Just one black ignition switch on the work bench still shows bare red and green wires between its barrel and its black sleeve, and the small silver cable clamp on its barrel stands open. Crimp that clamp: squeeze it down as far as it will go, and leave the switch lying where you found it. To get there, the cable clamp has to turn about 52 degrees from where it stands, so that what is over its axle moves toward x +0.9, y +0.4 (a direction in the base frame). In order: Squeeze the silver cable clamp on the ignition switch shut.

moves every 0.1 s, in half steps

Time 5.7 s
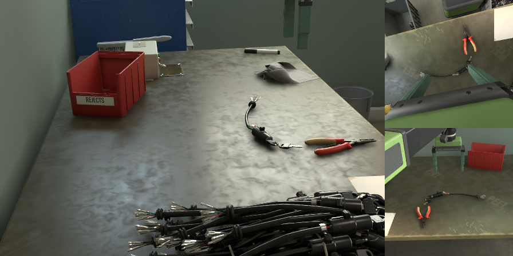C522 R556572554500600500509500400110e580505546

R500500500500500500460
R493500495500498504460
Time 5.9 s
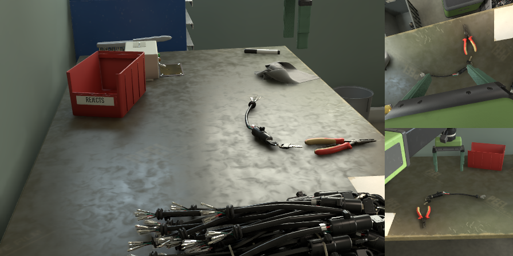C522 R556572554500600500509500400099e580505546

R483500487505494510460
R471498476507490520464
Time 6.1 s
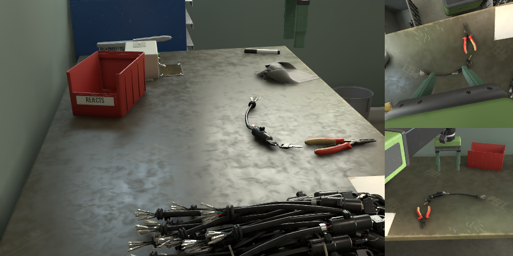C522 R555572553497600501511501401070e580505546

R457494467510484530500
R449488459513482535500
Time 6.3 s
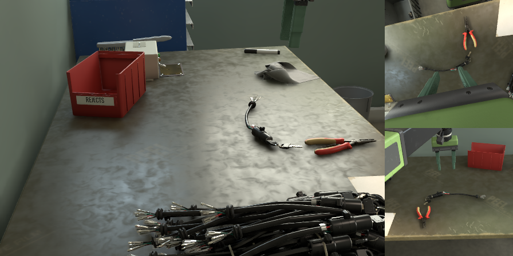C522 R551572551489599504515505401056e582505542

R445482454513480539500
R446478452513480539500
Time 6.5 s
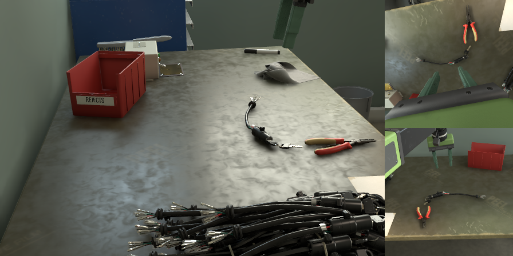C522 R546571547478597507520511403056e585505537

R449474453512480537500
R457474456511482534500
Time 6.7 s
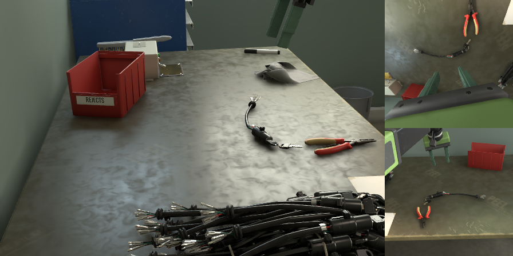C522 R542568543468594508524517404056e587505532

R467476464509486527500
R478482474506490519500
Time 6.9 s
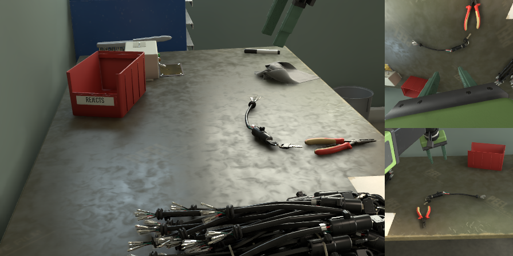C522 R540567540460591509526521406056e590505529

hold
R494494493
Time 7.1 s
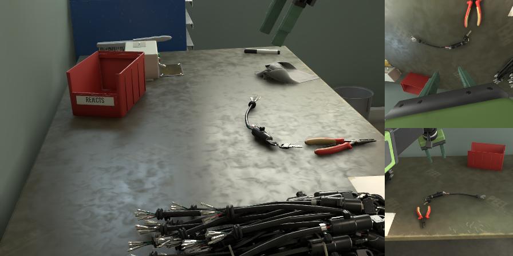C522 R539566539458590509527522406056e591505527

hold
hold
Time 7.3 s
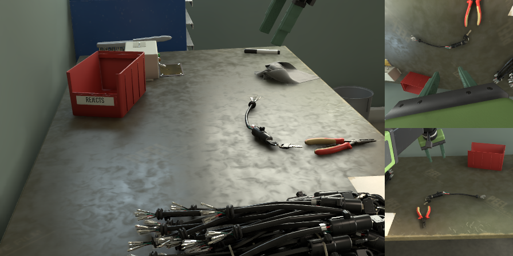C522 R539566539458590509527522406056e591505527

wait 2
R500506500e503508499
R500518500e503520499
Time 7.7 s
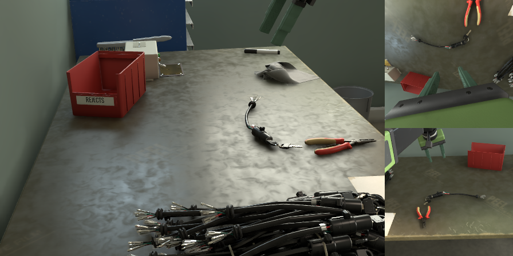C522 R539566539458590509527522406056e591505527

R500536500e500536500
R500552500e498548499
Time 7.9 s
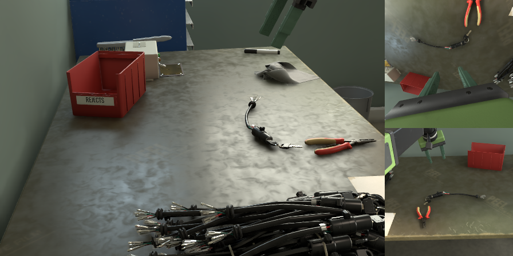C522 R539568539458590509527522406056e591508527

R500566500e496558500
R500574500e490560503
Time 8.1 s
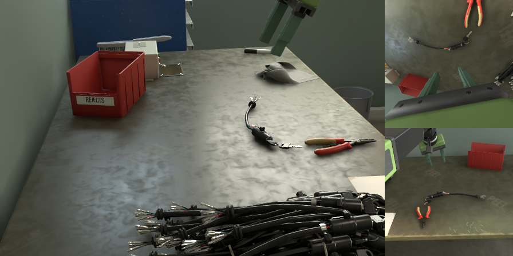C522 R539573539458590509527522406056e591512527

R500572500e493560502
R500570500501500503500e496560500
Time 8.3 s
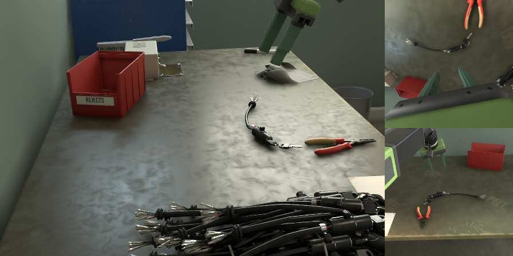C522 R539578539459591509527522406056e590517527

R500568500e500560500
R500568500e500560500
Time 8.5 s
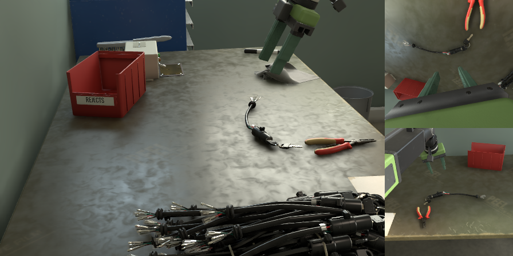C522 R539583539459591509527522406056e591522527

R500570500e497560501
R500570500e497560501
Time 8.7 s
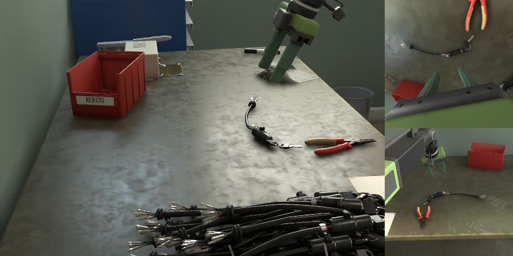C522 R539588539459591509527522406056e591527527

R500568500e499560502
R500568500e500560500
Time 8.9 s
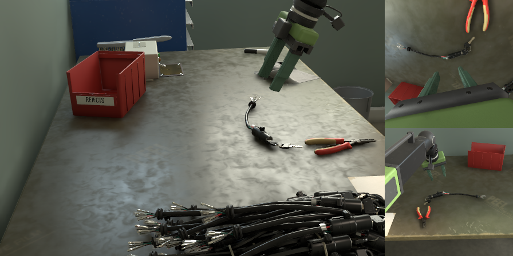C522 R539593539459591509527522406056e590532527

R500568500e500560500
R500564500e502560501
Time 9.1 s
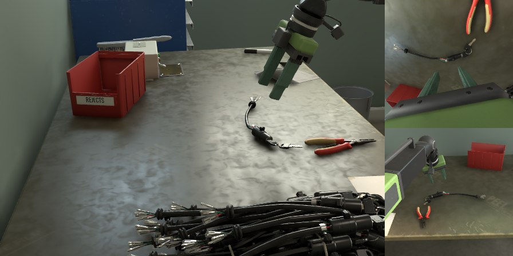C522 R539598539459591509527522406056e591537527

R500554500e509560499
R500540500e507544498
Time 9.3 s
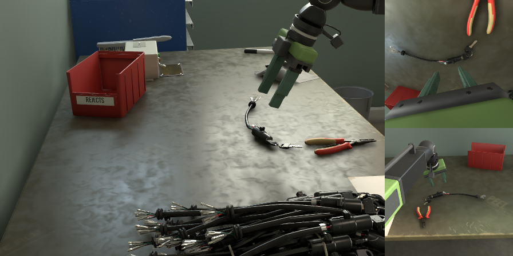C522 R539603539458590509527522406056e591542527

hold
hold
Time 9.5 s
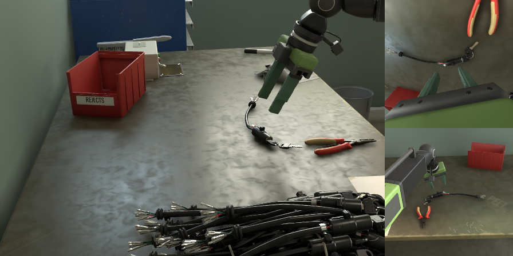C522 R539605539457590509527523406056e592545527

hold
hold
R496508499497498492500
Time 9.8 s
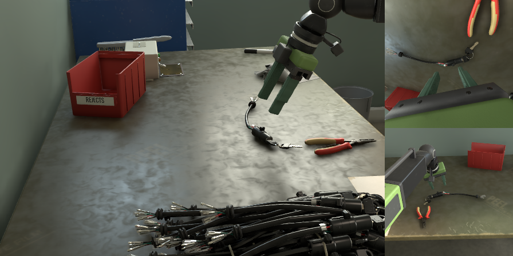C522 R539605539457590510527523406056e592545527

R493516497494494483500
R489526496490492470500
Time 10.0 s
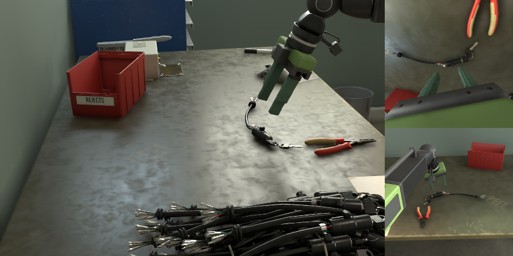C522 R538606538460591508529520406056e589545528

R488530493486488463500
R489528494485488456500
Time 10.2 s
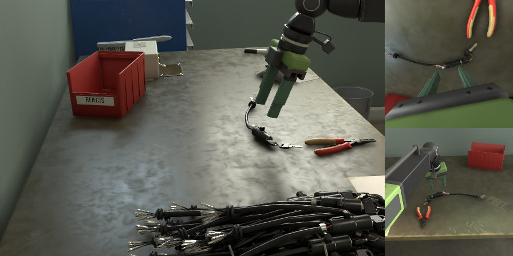C522 R537609538469595504533515407056e582545530

R491524495483486453500
R493516497483486453500
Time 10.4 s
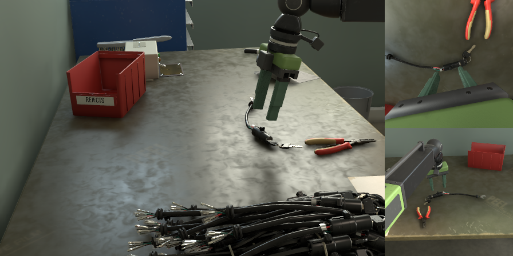C522 R537611538481598499538506408056e573545533

R494508498483486453500
R496498500485488456500
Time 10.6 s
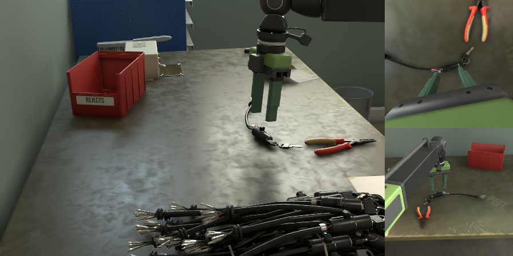C522 R536612537494600493542496409056e564545536

R497492503486488458500
R496488505488490463500
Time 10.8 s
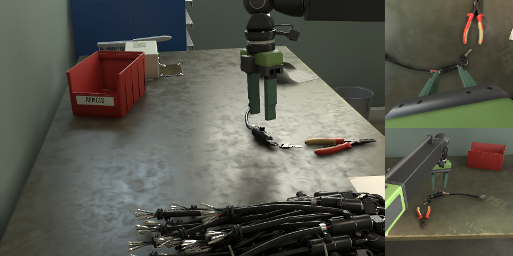C522 R536612537507599489544488411056e556545539

R498488506490492470500
hold
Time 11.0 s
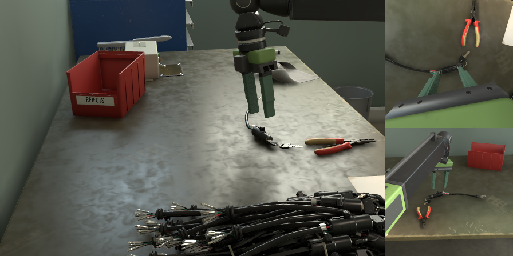C522 R535611538516598487544481413056e549545541

hold
hold
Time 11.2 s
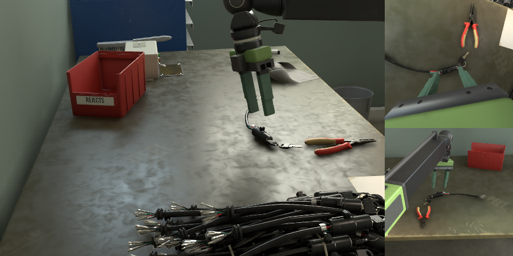C522 R536610538520597486544478413056e547545542

hold
hold
R500510500e497512501
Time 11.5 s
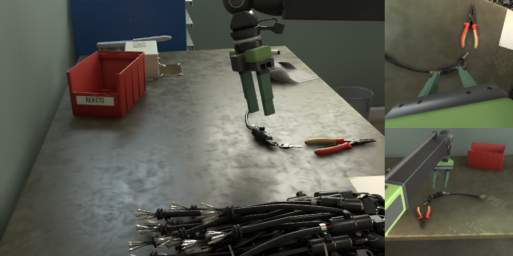C522 R536610538520597486544478413056e547545542

R500526500e497528501
R498544499e497544501
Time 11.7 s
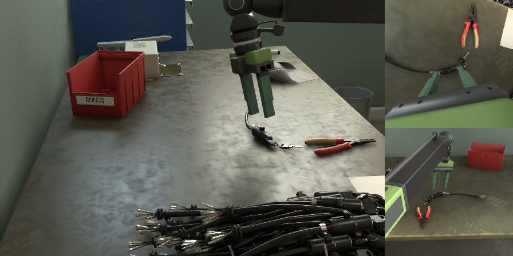C522 R536612538520597485544478413056e547546542

R498552499e497554501
R500548500e497548501
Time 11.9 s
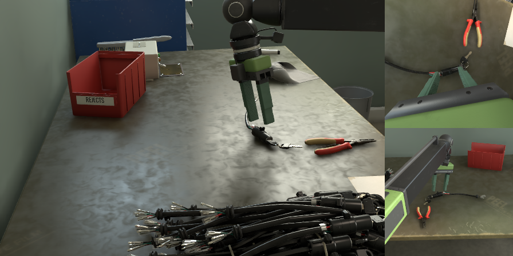C522 R535617538520597485544478413056e546550542

R500532500e497532501
hold
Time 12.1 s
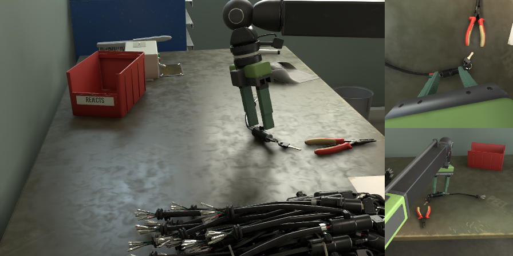C522 R536619539520597486544478413056e546554542

R499504497
hold
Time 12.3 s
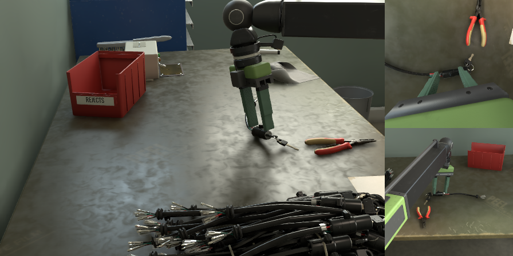C522 R535620539520597486544479413056e546555542

hold
hold
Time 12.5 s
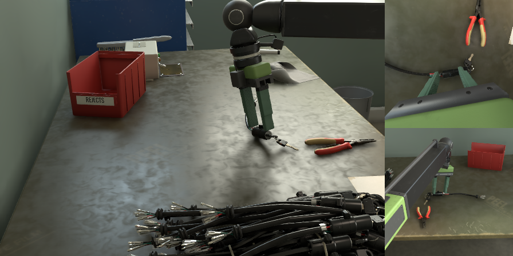C522 R535619538520597486544479413056e546555542

hold
hold
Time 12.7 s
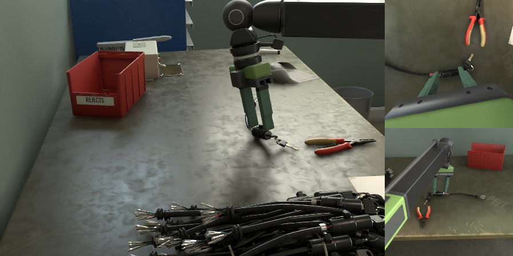C522 R535619538520597486544478413056e546555542

hold
hold
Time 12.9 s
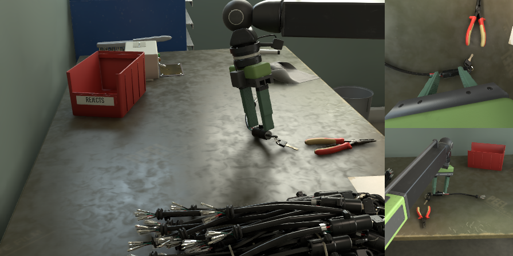C522 R535619538520597486544478413056e546555542

hold
hold
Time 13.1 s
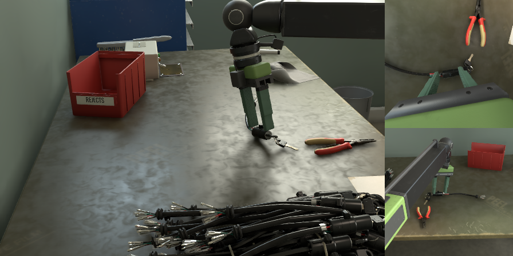C522 R535619538520597486544478413056e546555542

hold
hold
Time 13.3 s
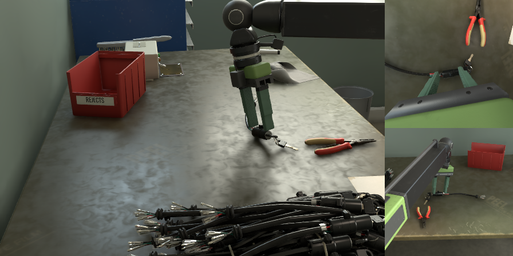C522 R535619538520597486544478413056e546555542

hold
hold
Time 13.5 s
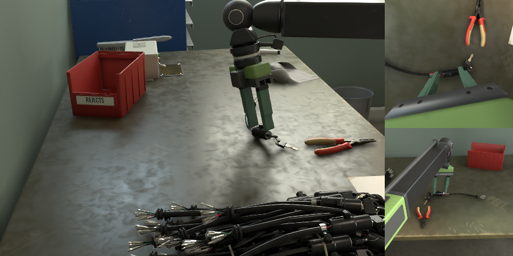C522 R535619538520597486544478413056e546555542

R500502500
hold
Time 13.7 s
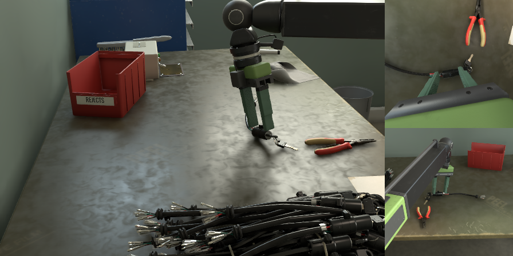C522 R535619538520597486544478413056e546555542

hold
hold
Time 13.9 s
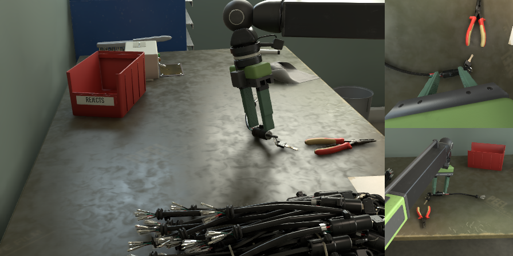C522 R536620538520597486544478413056e546555542

R498502499
R498504499
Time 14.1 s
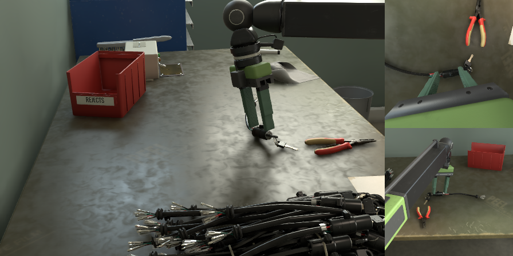C522 R536620538520597486544478413056e546555542

R498508499
R498516499e497514501
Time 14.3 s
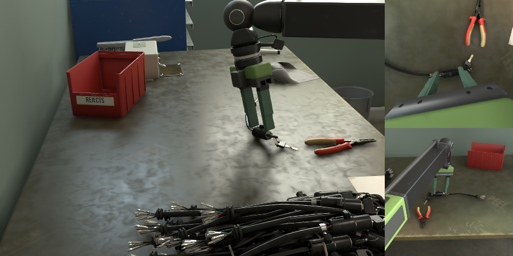C522 R536620538520597486545478413056e546555542

R496518499e497516501
hold
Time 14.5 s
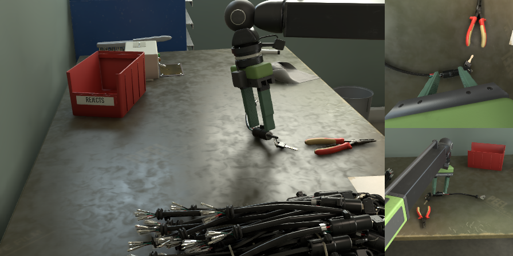C522 R536620538519597486545479413056e546556542

R493508502501500498500
hold
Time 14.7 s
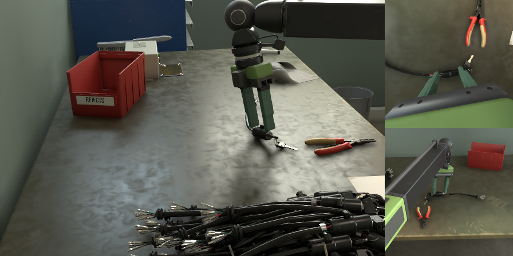C522 R536620538519597487545479413056e546556542

hold
R493508502498500499500
hold
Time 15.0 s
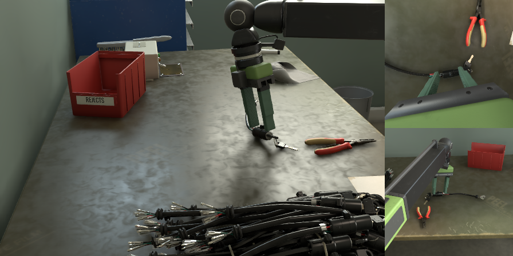C522 R536620538519597487545479413056e546556541

R493510502
R493514502
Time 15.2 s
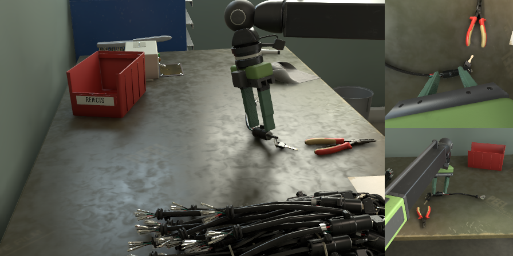C522 R536620538519597486545479413056e546556542

R493508502e500500500
hold
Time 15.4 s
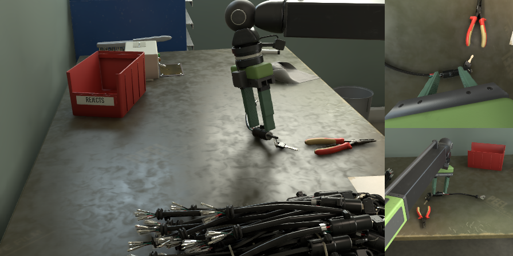C522 R536620538519597486545479413056e546556542

hold
hold
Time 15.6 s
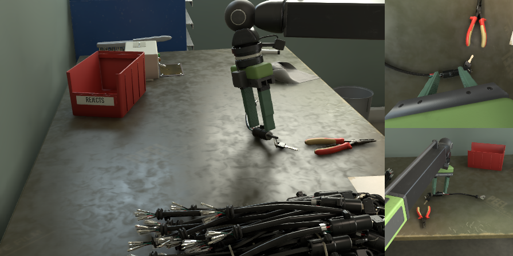C522 R536620538519597486545479413056e546556542

hold
hold
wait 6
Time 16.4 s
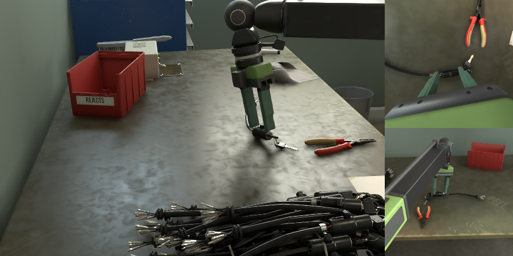C522 R536620538519597486545479413056e546556542

hold
R493508502501500498500
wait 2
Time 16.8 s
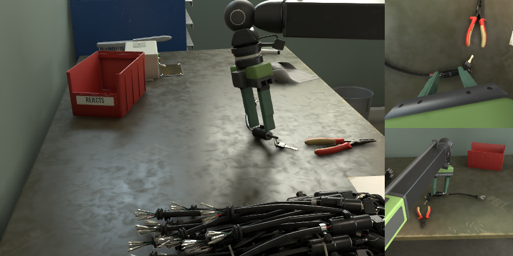C522 R536620538519597487545479413056e546556542

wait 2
R493510502
R493514502
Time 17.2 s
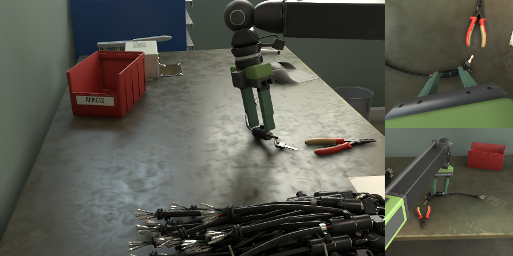C522 R536620538519597487545479413056e546556541

R493508502e500500500
hold
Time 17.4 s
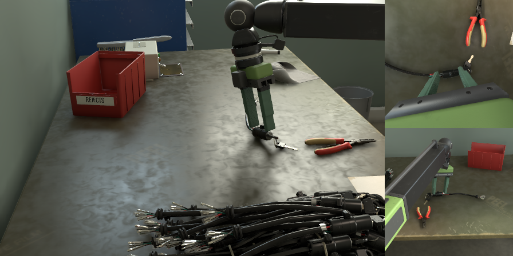C522 R536620538519597487545480413056e546556541

hold
hold
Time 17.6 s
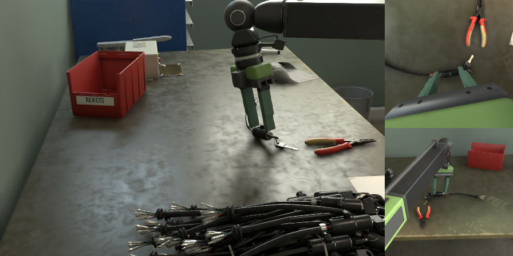C522 R536620538519597487545480413056e546556541

hold
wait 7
R493512502
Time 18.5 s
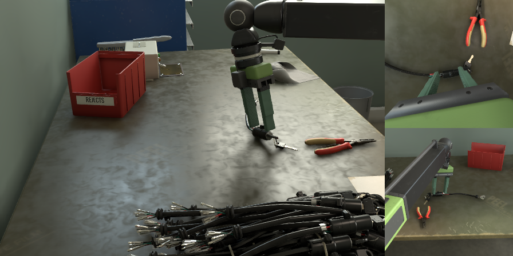C522 R536620538519597487545479413056e546556541

R493516502
hold
R493510502
hold
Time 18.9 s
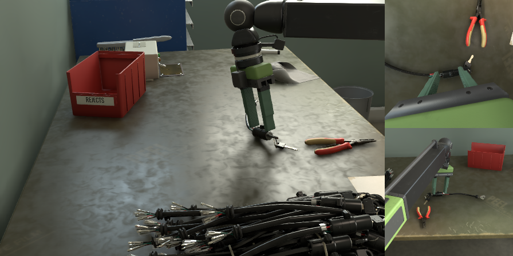C522 R536620538519597487545480413056e546556541

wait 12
R489510500
R488510498
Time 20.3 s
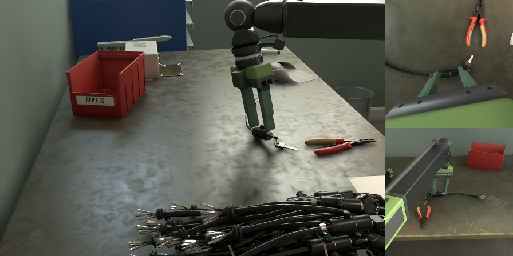C522 R536620538519597487545480413056e546556541

R486510497
R486510497500500500500
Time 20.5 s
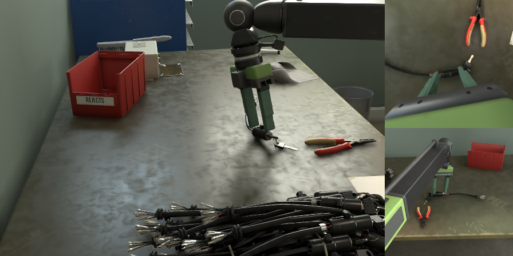C522 R536620538520597487545480413056e546556541

hold
hold
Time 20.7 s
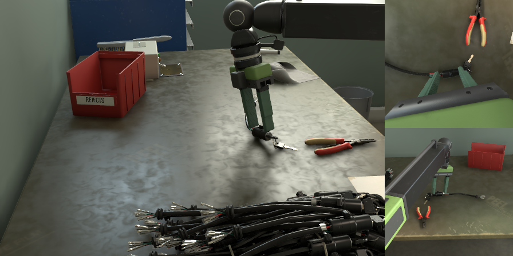C522 R535620538519597488544480413056e546556541

hold
hold
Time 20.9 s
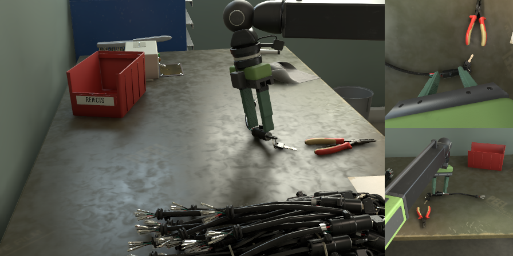C522 R535620538519597488544480413056e546556540

hold
hold
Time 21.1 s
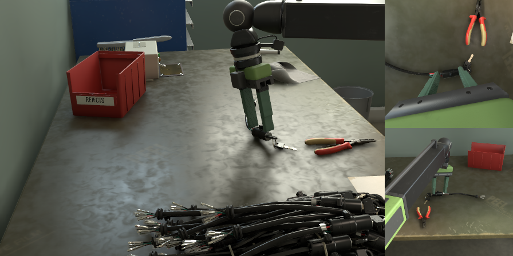C522 R535620538519597488544480413056e546556540

R491512501
R491516501
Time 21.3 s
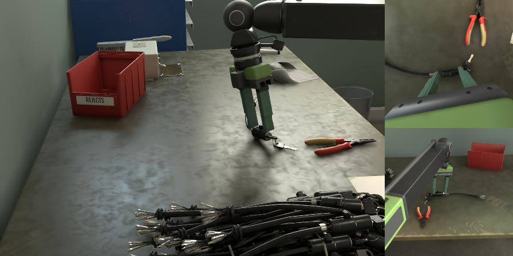C522 R535620538519597488545480413056e545556540

R493518502
R491510501e500500500
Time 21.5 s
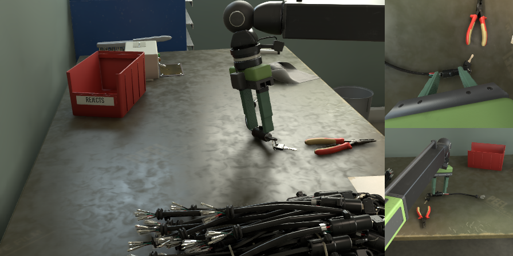C522 R535620538519597488545481413055e545556540

R492508503
hold
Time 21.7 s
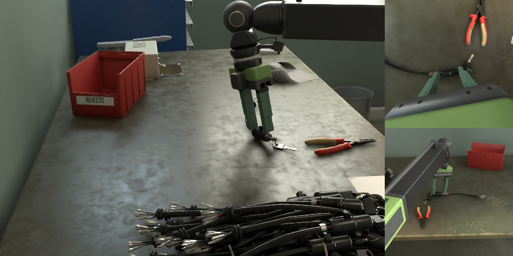C522 R535620538519597488546480413055e545556540

hold
hold
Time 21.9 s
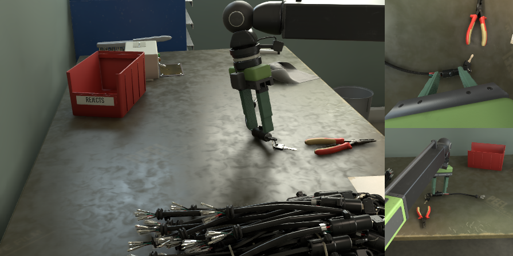C522 R535620538519597488546480413055e545556540

hold
R494512504
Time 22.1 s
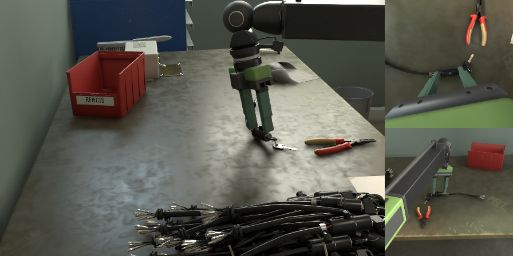C522 R535620538519597488545480413055e545556540

R494516504
R492518503
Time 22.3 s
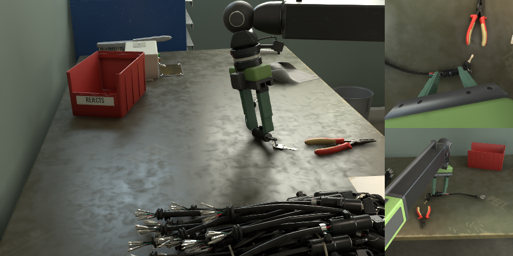C522 R535620538519597488546480413055e545556540

R492518503501502498500
R490510503501500498500
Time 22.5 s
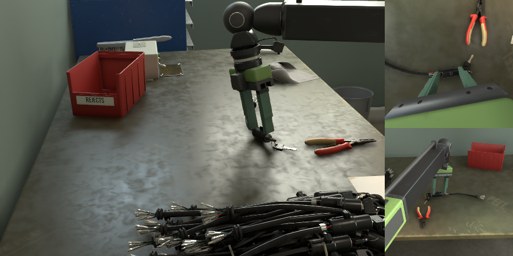C522 R535621537519597487546480413055e545557540

hold
R492508503500500500500
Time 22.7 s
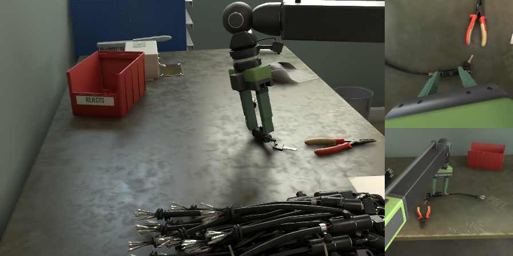C522 R535621537520597487545479413055e545557540

hold
hold
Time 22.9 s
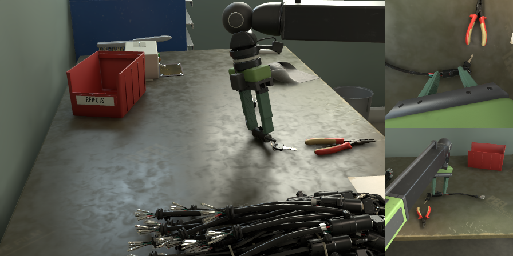C522 R535621537520597487545479413055e545557540

hold
R492512503
R492514503
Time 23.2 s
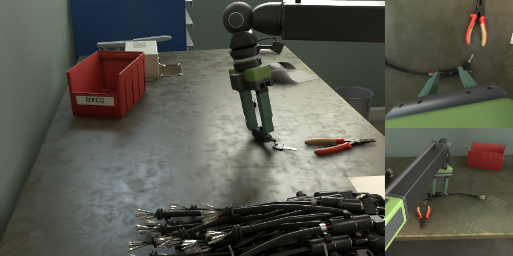C522 R535621537520597487545479413055e545557541

R493508502500500500500
hold
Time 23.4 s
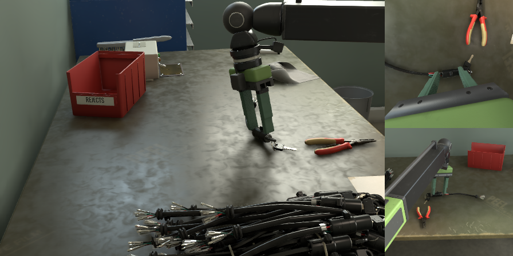C522 R535621537520597487545479413055e545557541

hold
hold
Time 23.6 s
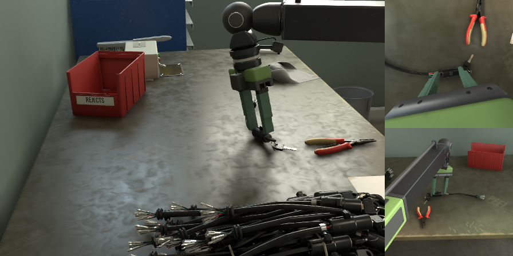C522 R535621537520597487545479413055e545557540

hold
R499508502508498497500
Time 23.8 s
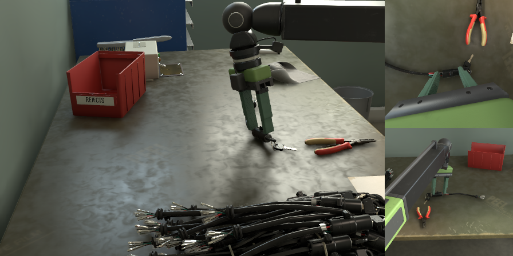C522 R535621537520597487545479413055e545557540

R500508500510498495500
hold
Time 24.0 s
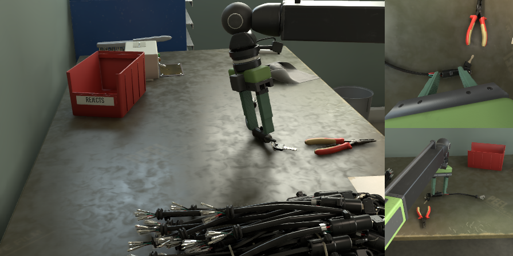C522 R535621537521597490545481413055e545557539

R493508502498500499500
hold
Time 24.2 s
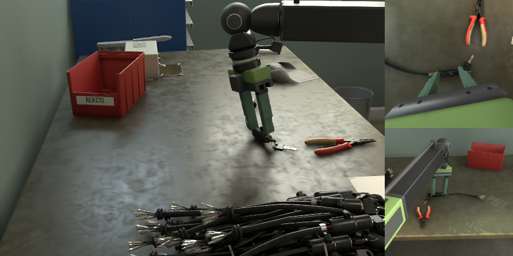C522 R535621537522597489545480413055e544557539

hold
hold
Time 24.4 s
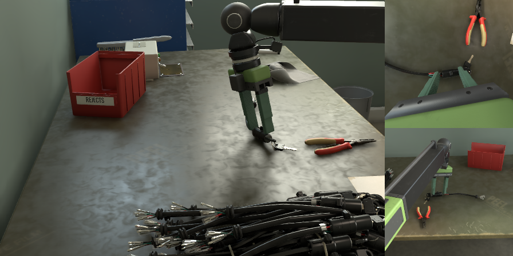C522 R535621537521597488545480413055e544557540

R494508500
R494510500
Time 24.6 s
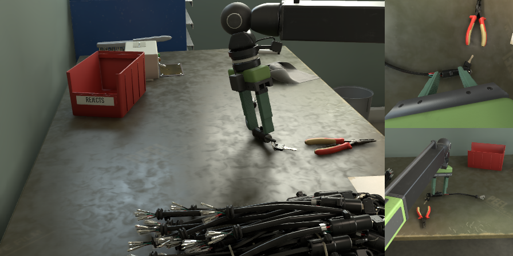C522 R535621537521597488545480413055e544557540

R494514500
R494518500
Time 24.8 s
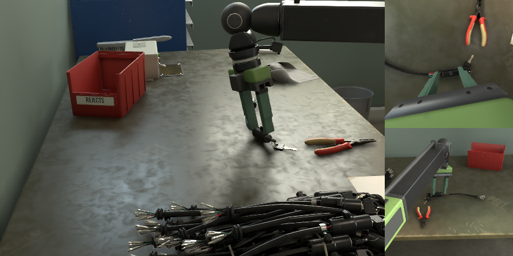C522 R535621537521597489545480413055e544557540

R493508502500500500500e500500500
R493508502e500498500
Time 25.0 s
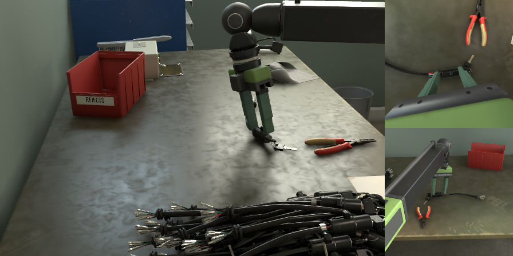C522 R535621537521597489545480413055e544557540

Re502496501
hold
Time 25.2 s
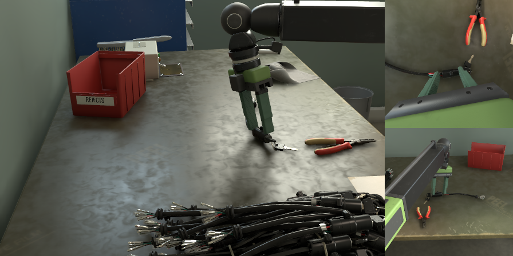C522 R535621537521597488545480413055e544557540

hold
hold
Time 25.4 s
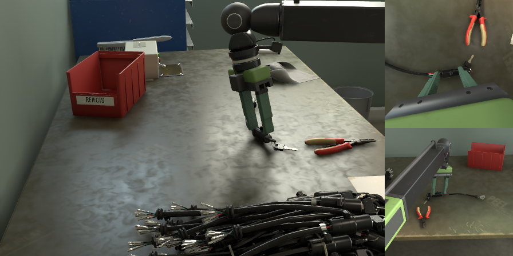C522 R535621537521597488545480413055e544557540

hold
R493512502
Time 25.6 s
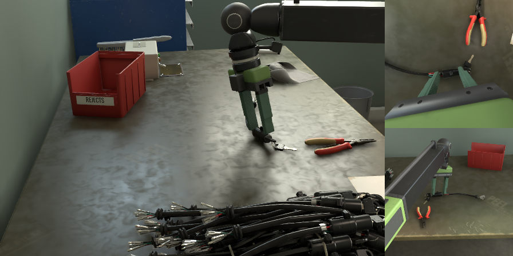C522 R535621537521597488545480413055e544557540

R493516502
R493518502
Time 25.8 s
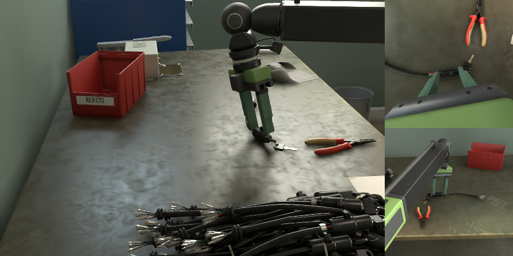C522 R535621537521597489545480413055e544557540

R493508502e500498500
hold
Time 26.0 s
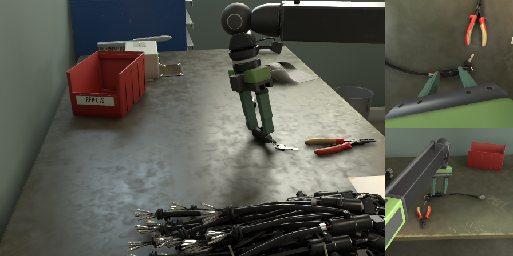C522 R535621537522597490545481413055e544557539

R493508502
hold
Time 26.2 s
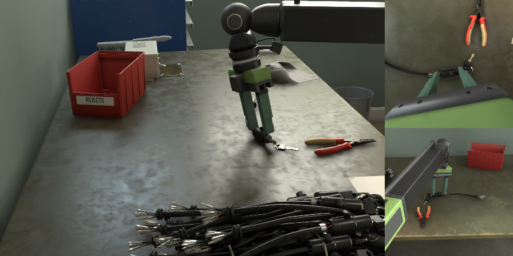C522 R535621537522597490545481413055e544557539

hold
R493510502501500498500
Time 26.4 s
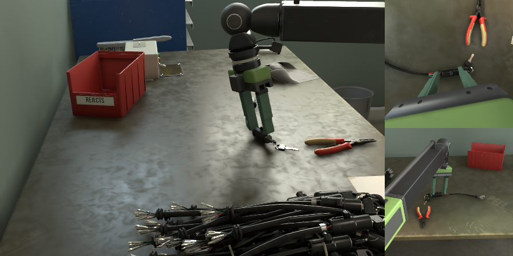C522 R535621537522597489545480413055e544557539

hold
hold
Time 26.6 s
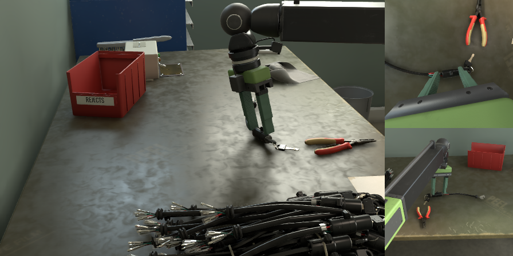C522 R535621537522597491545481413055e544557538

R493508502498500499500
hold
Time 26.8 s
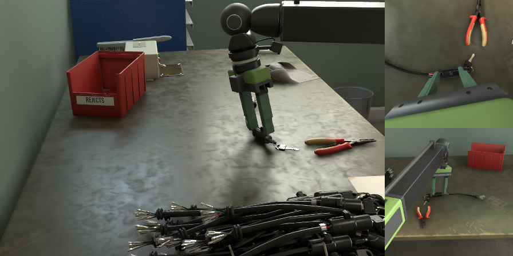C522 R535621537522597491545482413055e544557538

hold
hold
hold
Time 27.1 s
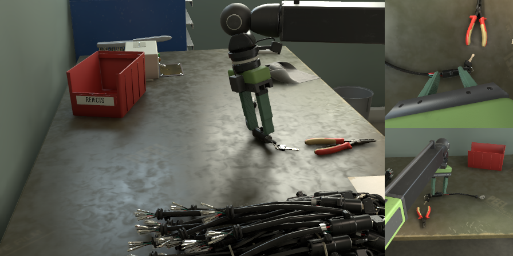C522 R535621537522597491545481413055e544557538

R493508502500500500500
hold
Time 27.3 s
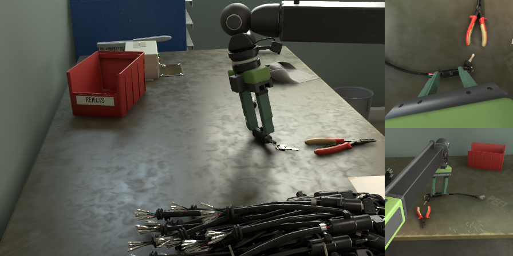C522 R535621537522597491545482413055e544557538

hold
R493508502498500499500
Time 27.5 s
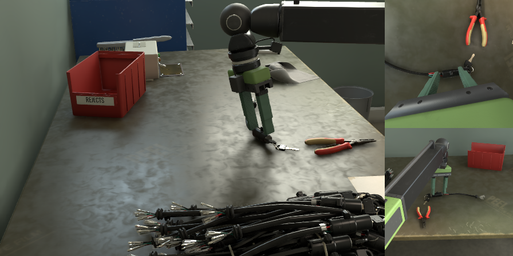C522 R535621537522597492545482413055e544557538

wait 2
R493506502
R493504502
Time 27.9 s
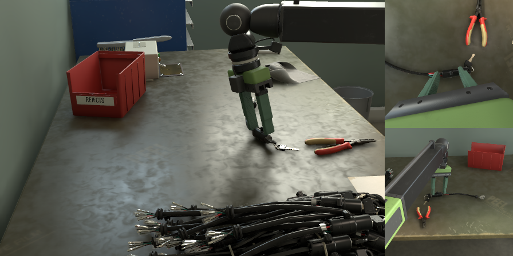C522 R535621537523597492545482413055e544557538

R493502502
hold
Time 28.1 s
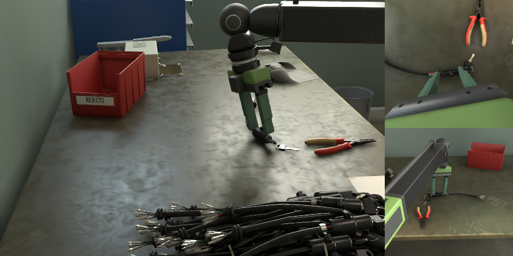C522 R535621537523597491545482413055e544557538

hold
hold
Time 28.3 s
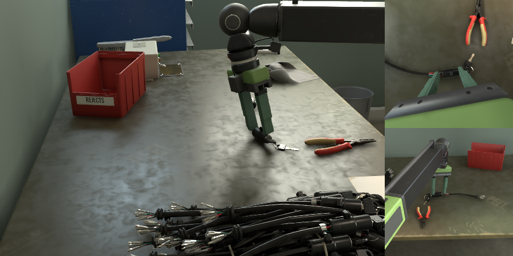C522 R535621537523597491545481413055e544556538

hold
hold
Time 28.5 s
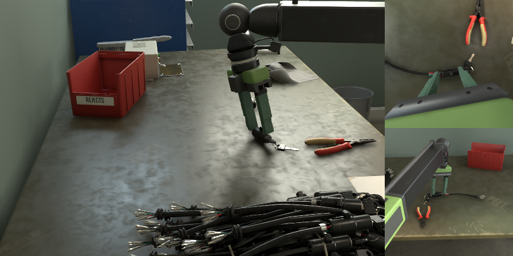C522 R535621537523597491545481413055e544556538

hold
hold
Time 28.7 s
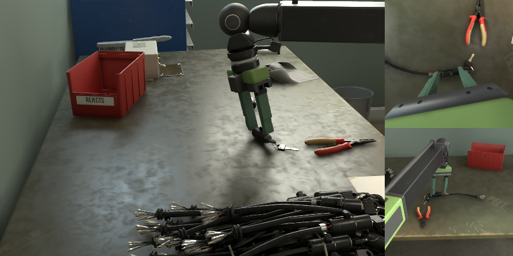C522 R535621537523597491545481413055e544556538

hold
R497508501
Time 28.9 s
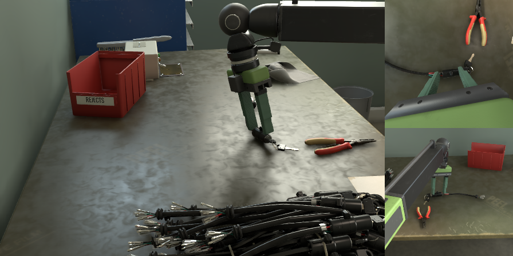C522 R535621537523597491545481413055e544556538

R497514501
R497518501
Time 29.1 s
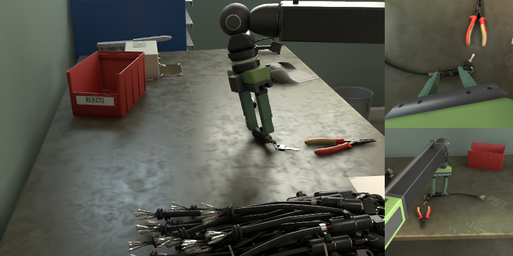C522 R535621537522597491545482413055e544557538

hold
R493510502501500498500
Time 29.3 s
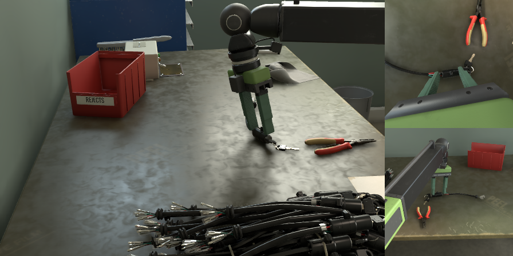C522 R535621537522597492545482413055e544557538

hold
R493510502498500499500
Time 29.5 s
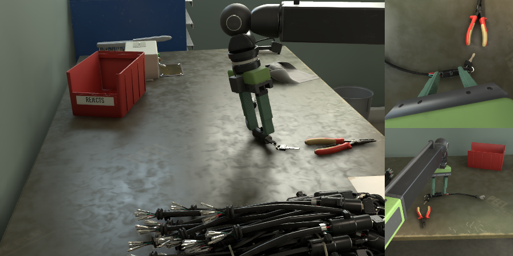C522 R535621537522597493546483413055e544557537

hold
hold
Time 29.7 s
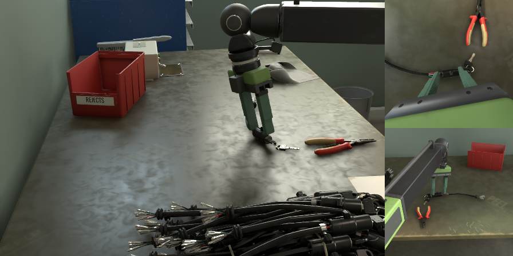C522 R535621537522597493545483413055e544557537

R493510502501500498500
hold
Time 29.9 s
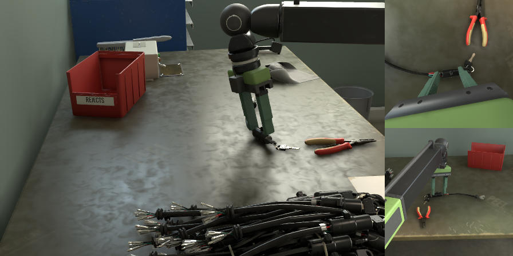C522 R535621537523597494546484412055e544557537

hold
R493508502
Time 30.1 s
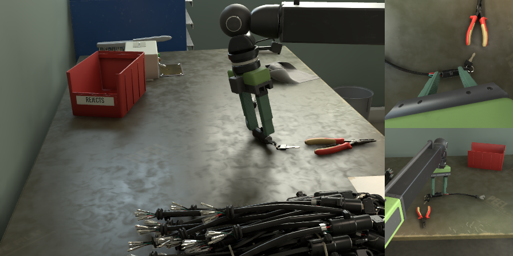C522 R535621537523597495546484412055e543557536

R495506502
R494502500494500500500
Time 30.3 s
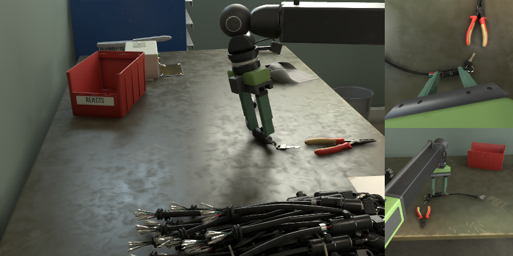C522 R535621537523597495546484412055e543557536

hold
hold
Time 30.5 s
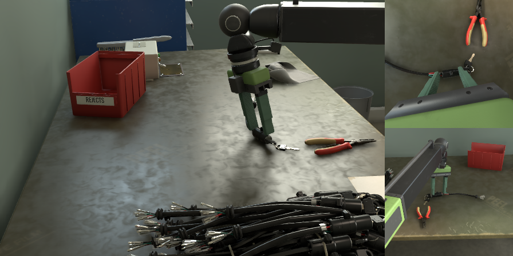C522 R535621537523597493545483413055e544557536

hold
R496504500
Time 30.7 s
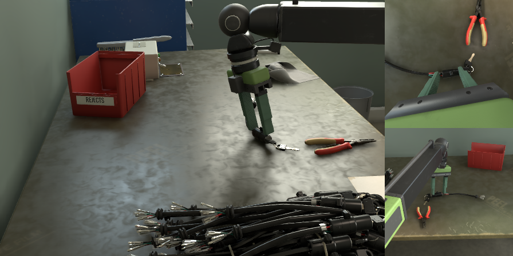C522 R535621537523597493545483413055e544557537

hold
R497508501
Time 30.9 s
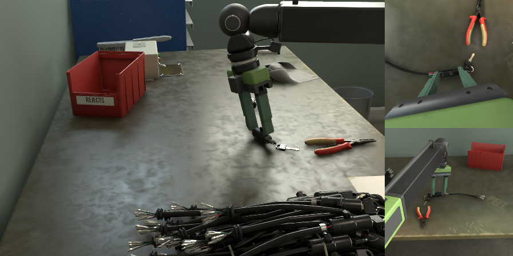C522 R535621537523597493545483413055e544557537

R496514500500500500500e501510503
R496518500e502514501
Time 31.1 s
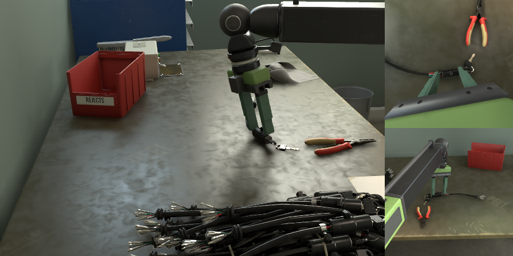C522 R535621537523597493546483413055e544557537

hold
R493510502500500500500
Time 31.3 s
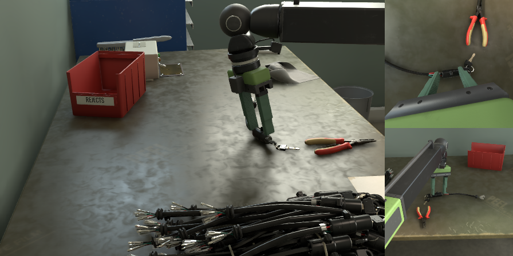C522 R535621537523597494546484413055e543557536

hold
R493508502498500499500
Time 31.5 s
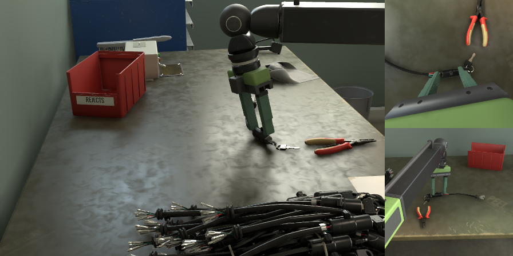C522 R535621537523597495546485412055e543557536

hold
hold
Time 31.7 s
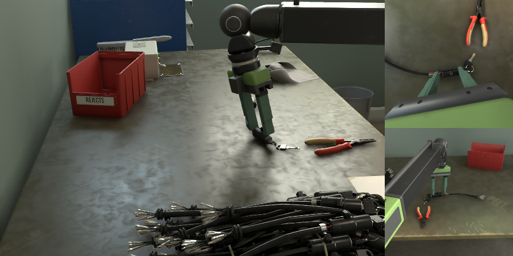C522 R535621537523597495546484412055e543557536

R493508502500500500500
hold
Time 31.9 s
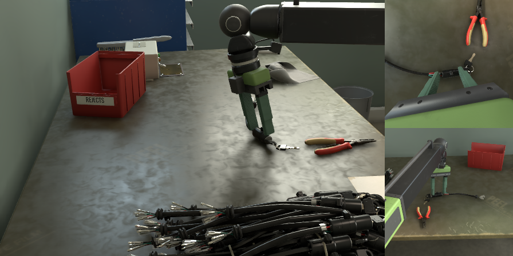C522 R535621537523597495546485412055e543557536

hold
hold
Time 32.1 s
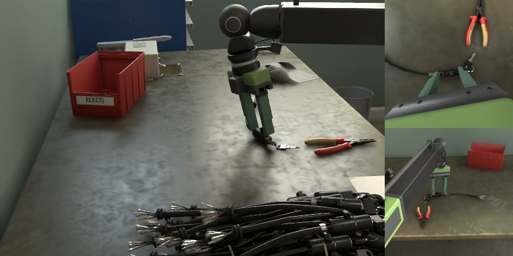C522 R535621537523597496546485412055e543557535

R493510502
R493514502
R493518502
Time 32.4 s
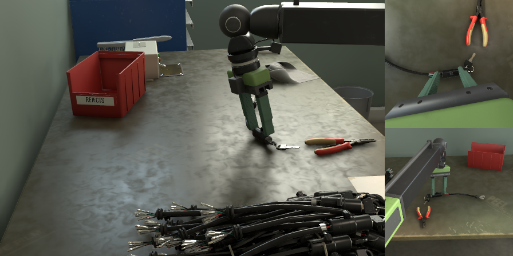C522 R535621537523597496546486412055e543557535

R493508502501500498500
hold
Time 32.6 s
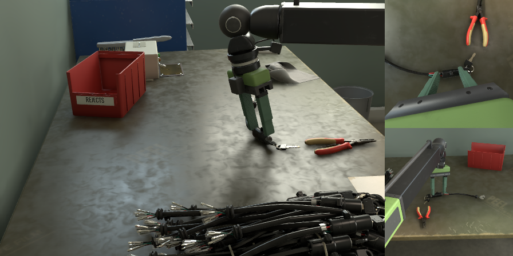C522 R535621537524597497546486412055e543557534

hold
hold
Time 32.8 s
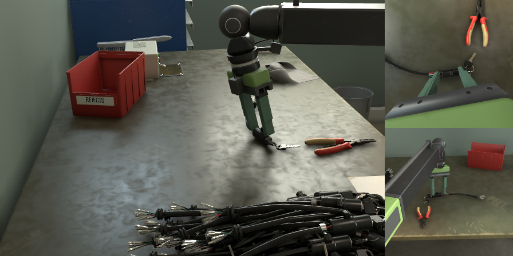C522 R535621537524597498546487412055e543557534

hold
hold
R493502502
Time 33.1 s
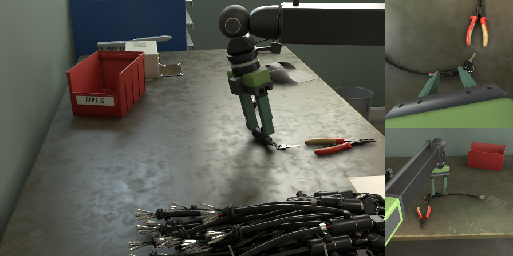C522 R535621537524597498546487412055e543557534

R493488502e501480509
R493468502e501462509
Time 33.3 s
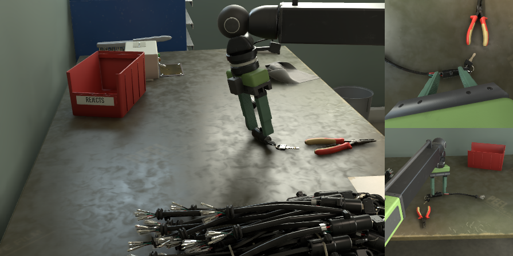C522 R535621537524597497546486412056e543557534

R497444501e500448506
R502424501e500440504
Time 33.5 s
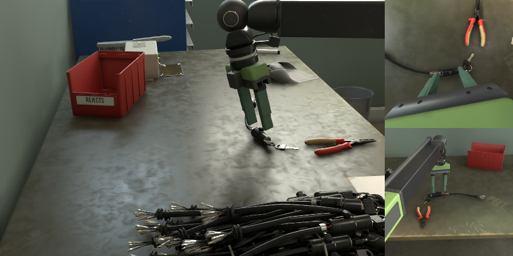C522 R535616537524597497546486412056e543553534

R500424500e501438503
R497428501e499438502
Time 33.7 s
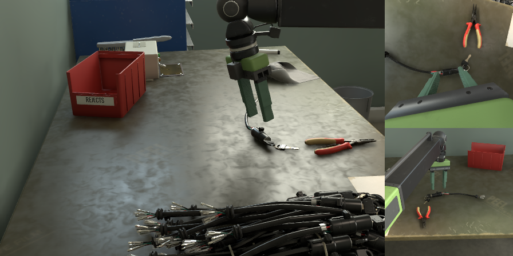C522 R535611537524597497546485412056e543548535

R498430499e499440502
R498440499e499440502
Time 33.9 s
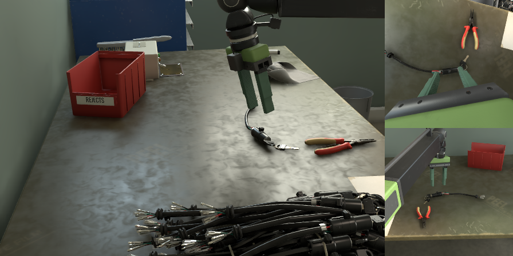C522 R535606537524597496546485412056e543542535

R497460501e499458502
hold
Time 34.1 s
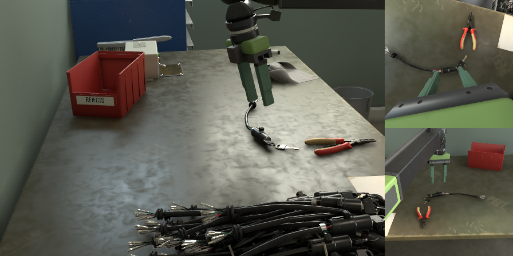C522 R535603537524597496546486412056e543538535

hold
hold
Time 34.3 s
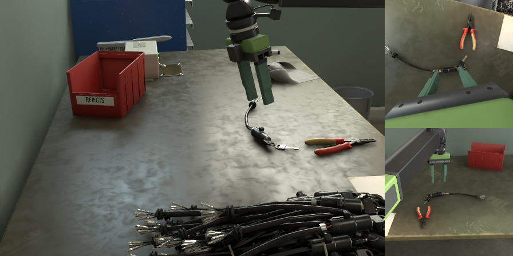C522 R535602537524597496546486412056e543537535

R505504498501502509540
R511508493502504518540
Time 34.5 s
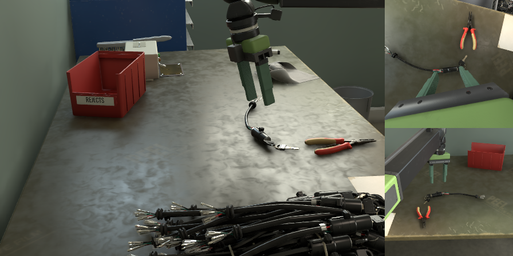C522 R535603537522597497545487412068e544537535

R520512493503506531539
R527510491506508541500
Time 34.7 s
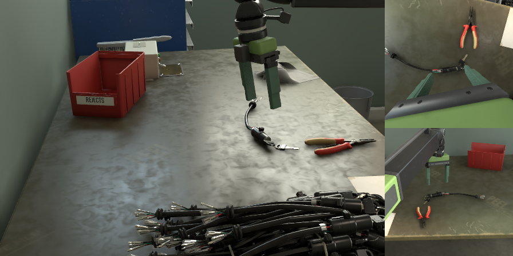C522 R536604537513599497545492411095e550537534

R531506492508510546500
R531498492508512548500
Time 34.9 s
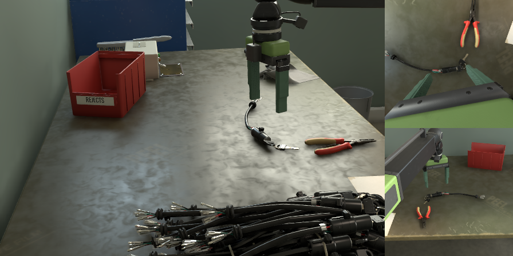C522 R539604536500600500543499410100e560537532

R530492494508512548500
R532484495508510548500
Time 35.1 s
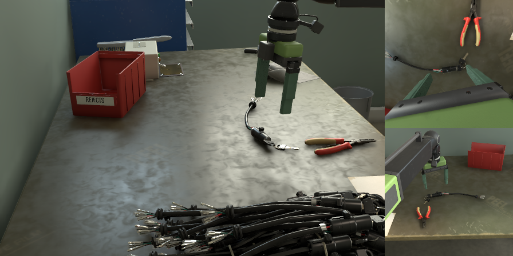C522 R541604535487599502539507408100e572537530

R533478497508510548500
R533472497508510546500
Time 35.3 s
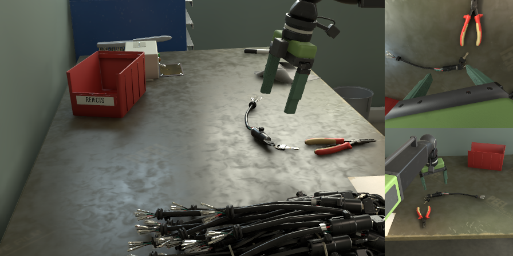C522 R544602535474596505535514408100e583537527

R530470499507508539500
R524474498506506530500
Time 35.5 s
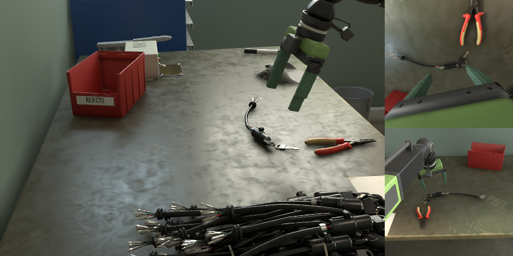C522 R547600535464593507531520407100e594537525

R515482499502504518500
R506490500501502509500
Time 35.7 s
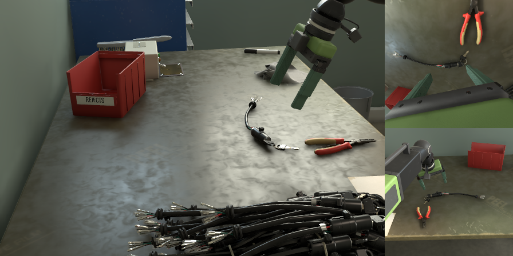C522 R548598535459591508529522407100e599537524

hold
R500500500
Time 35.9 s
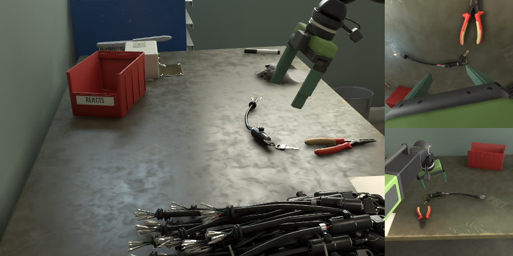C522 R548598535458591508529522407100e600537524

hold
hold
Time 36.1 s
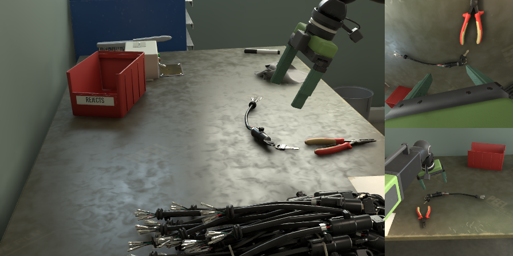C522 R548598535458590508529522407100e600537524

hold
hold
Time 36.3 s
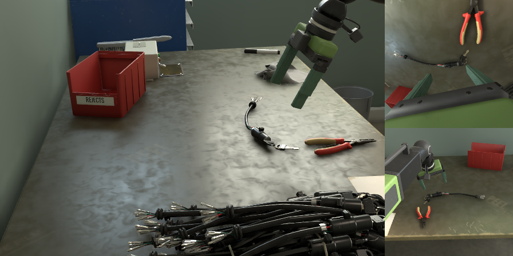C522 R548598535458591508529522407100e600537524

hold
hold
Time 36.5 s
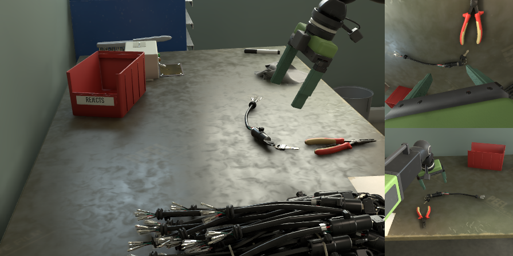C522 R548598535458591508529522407100e600537524

done
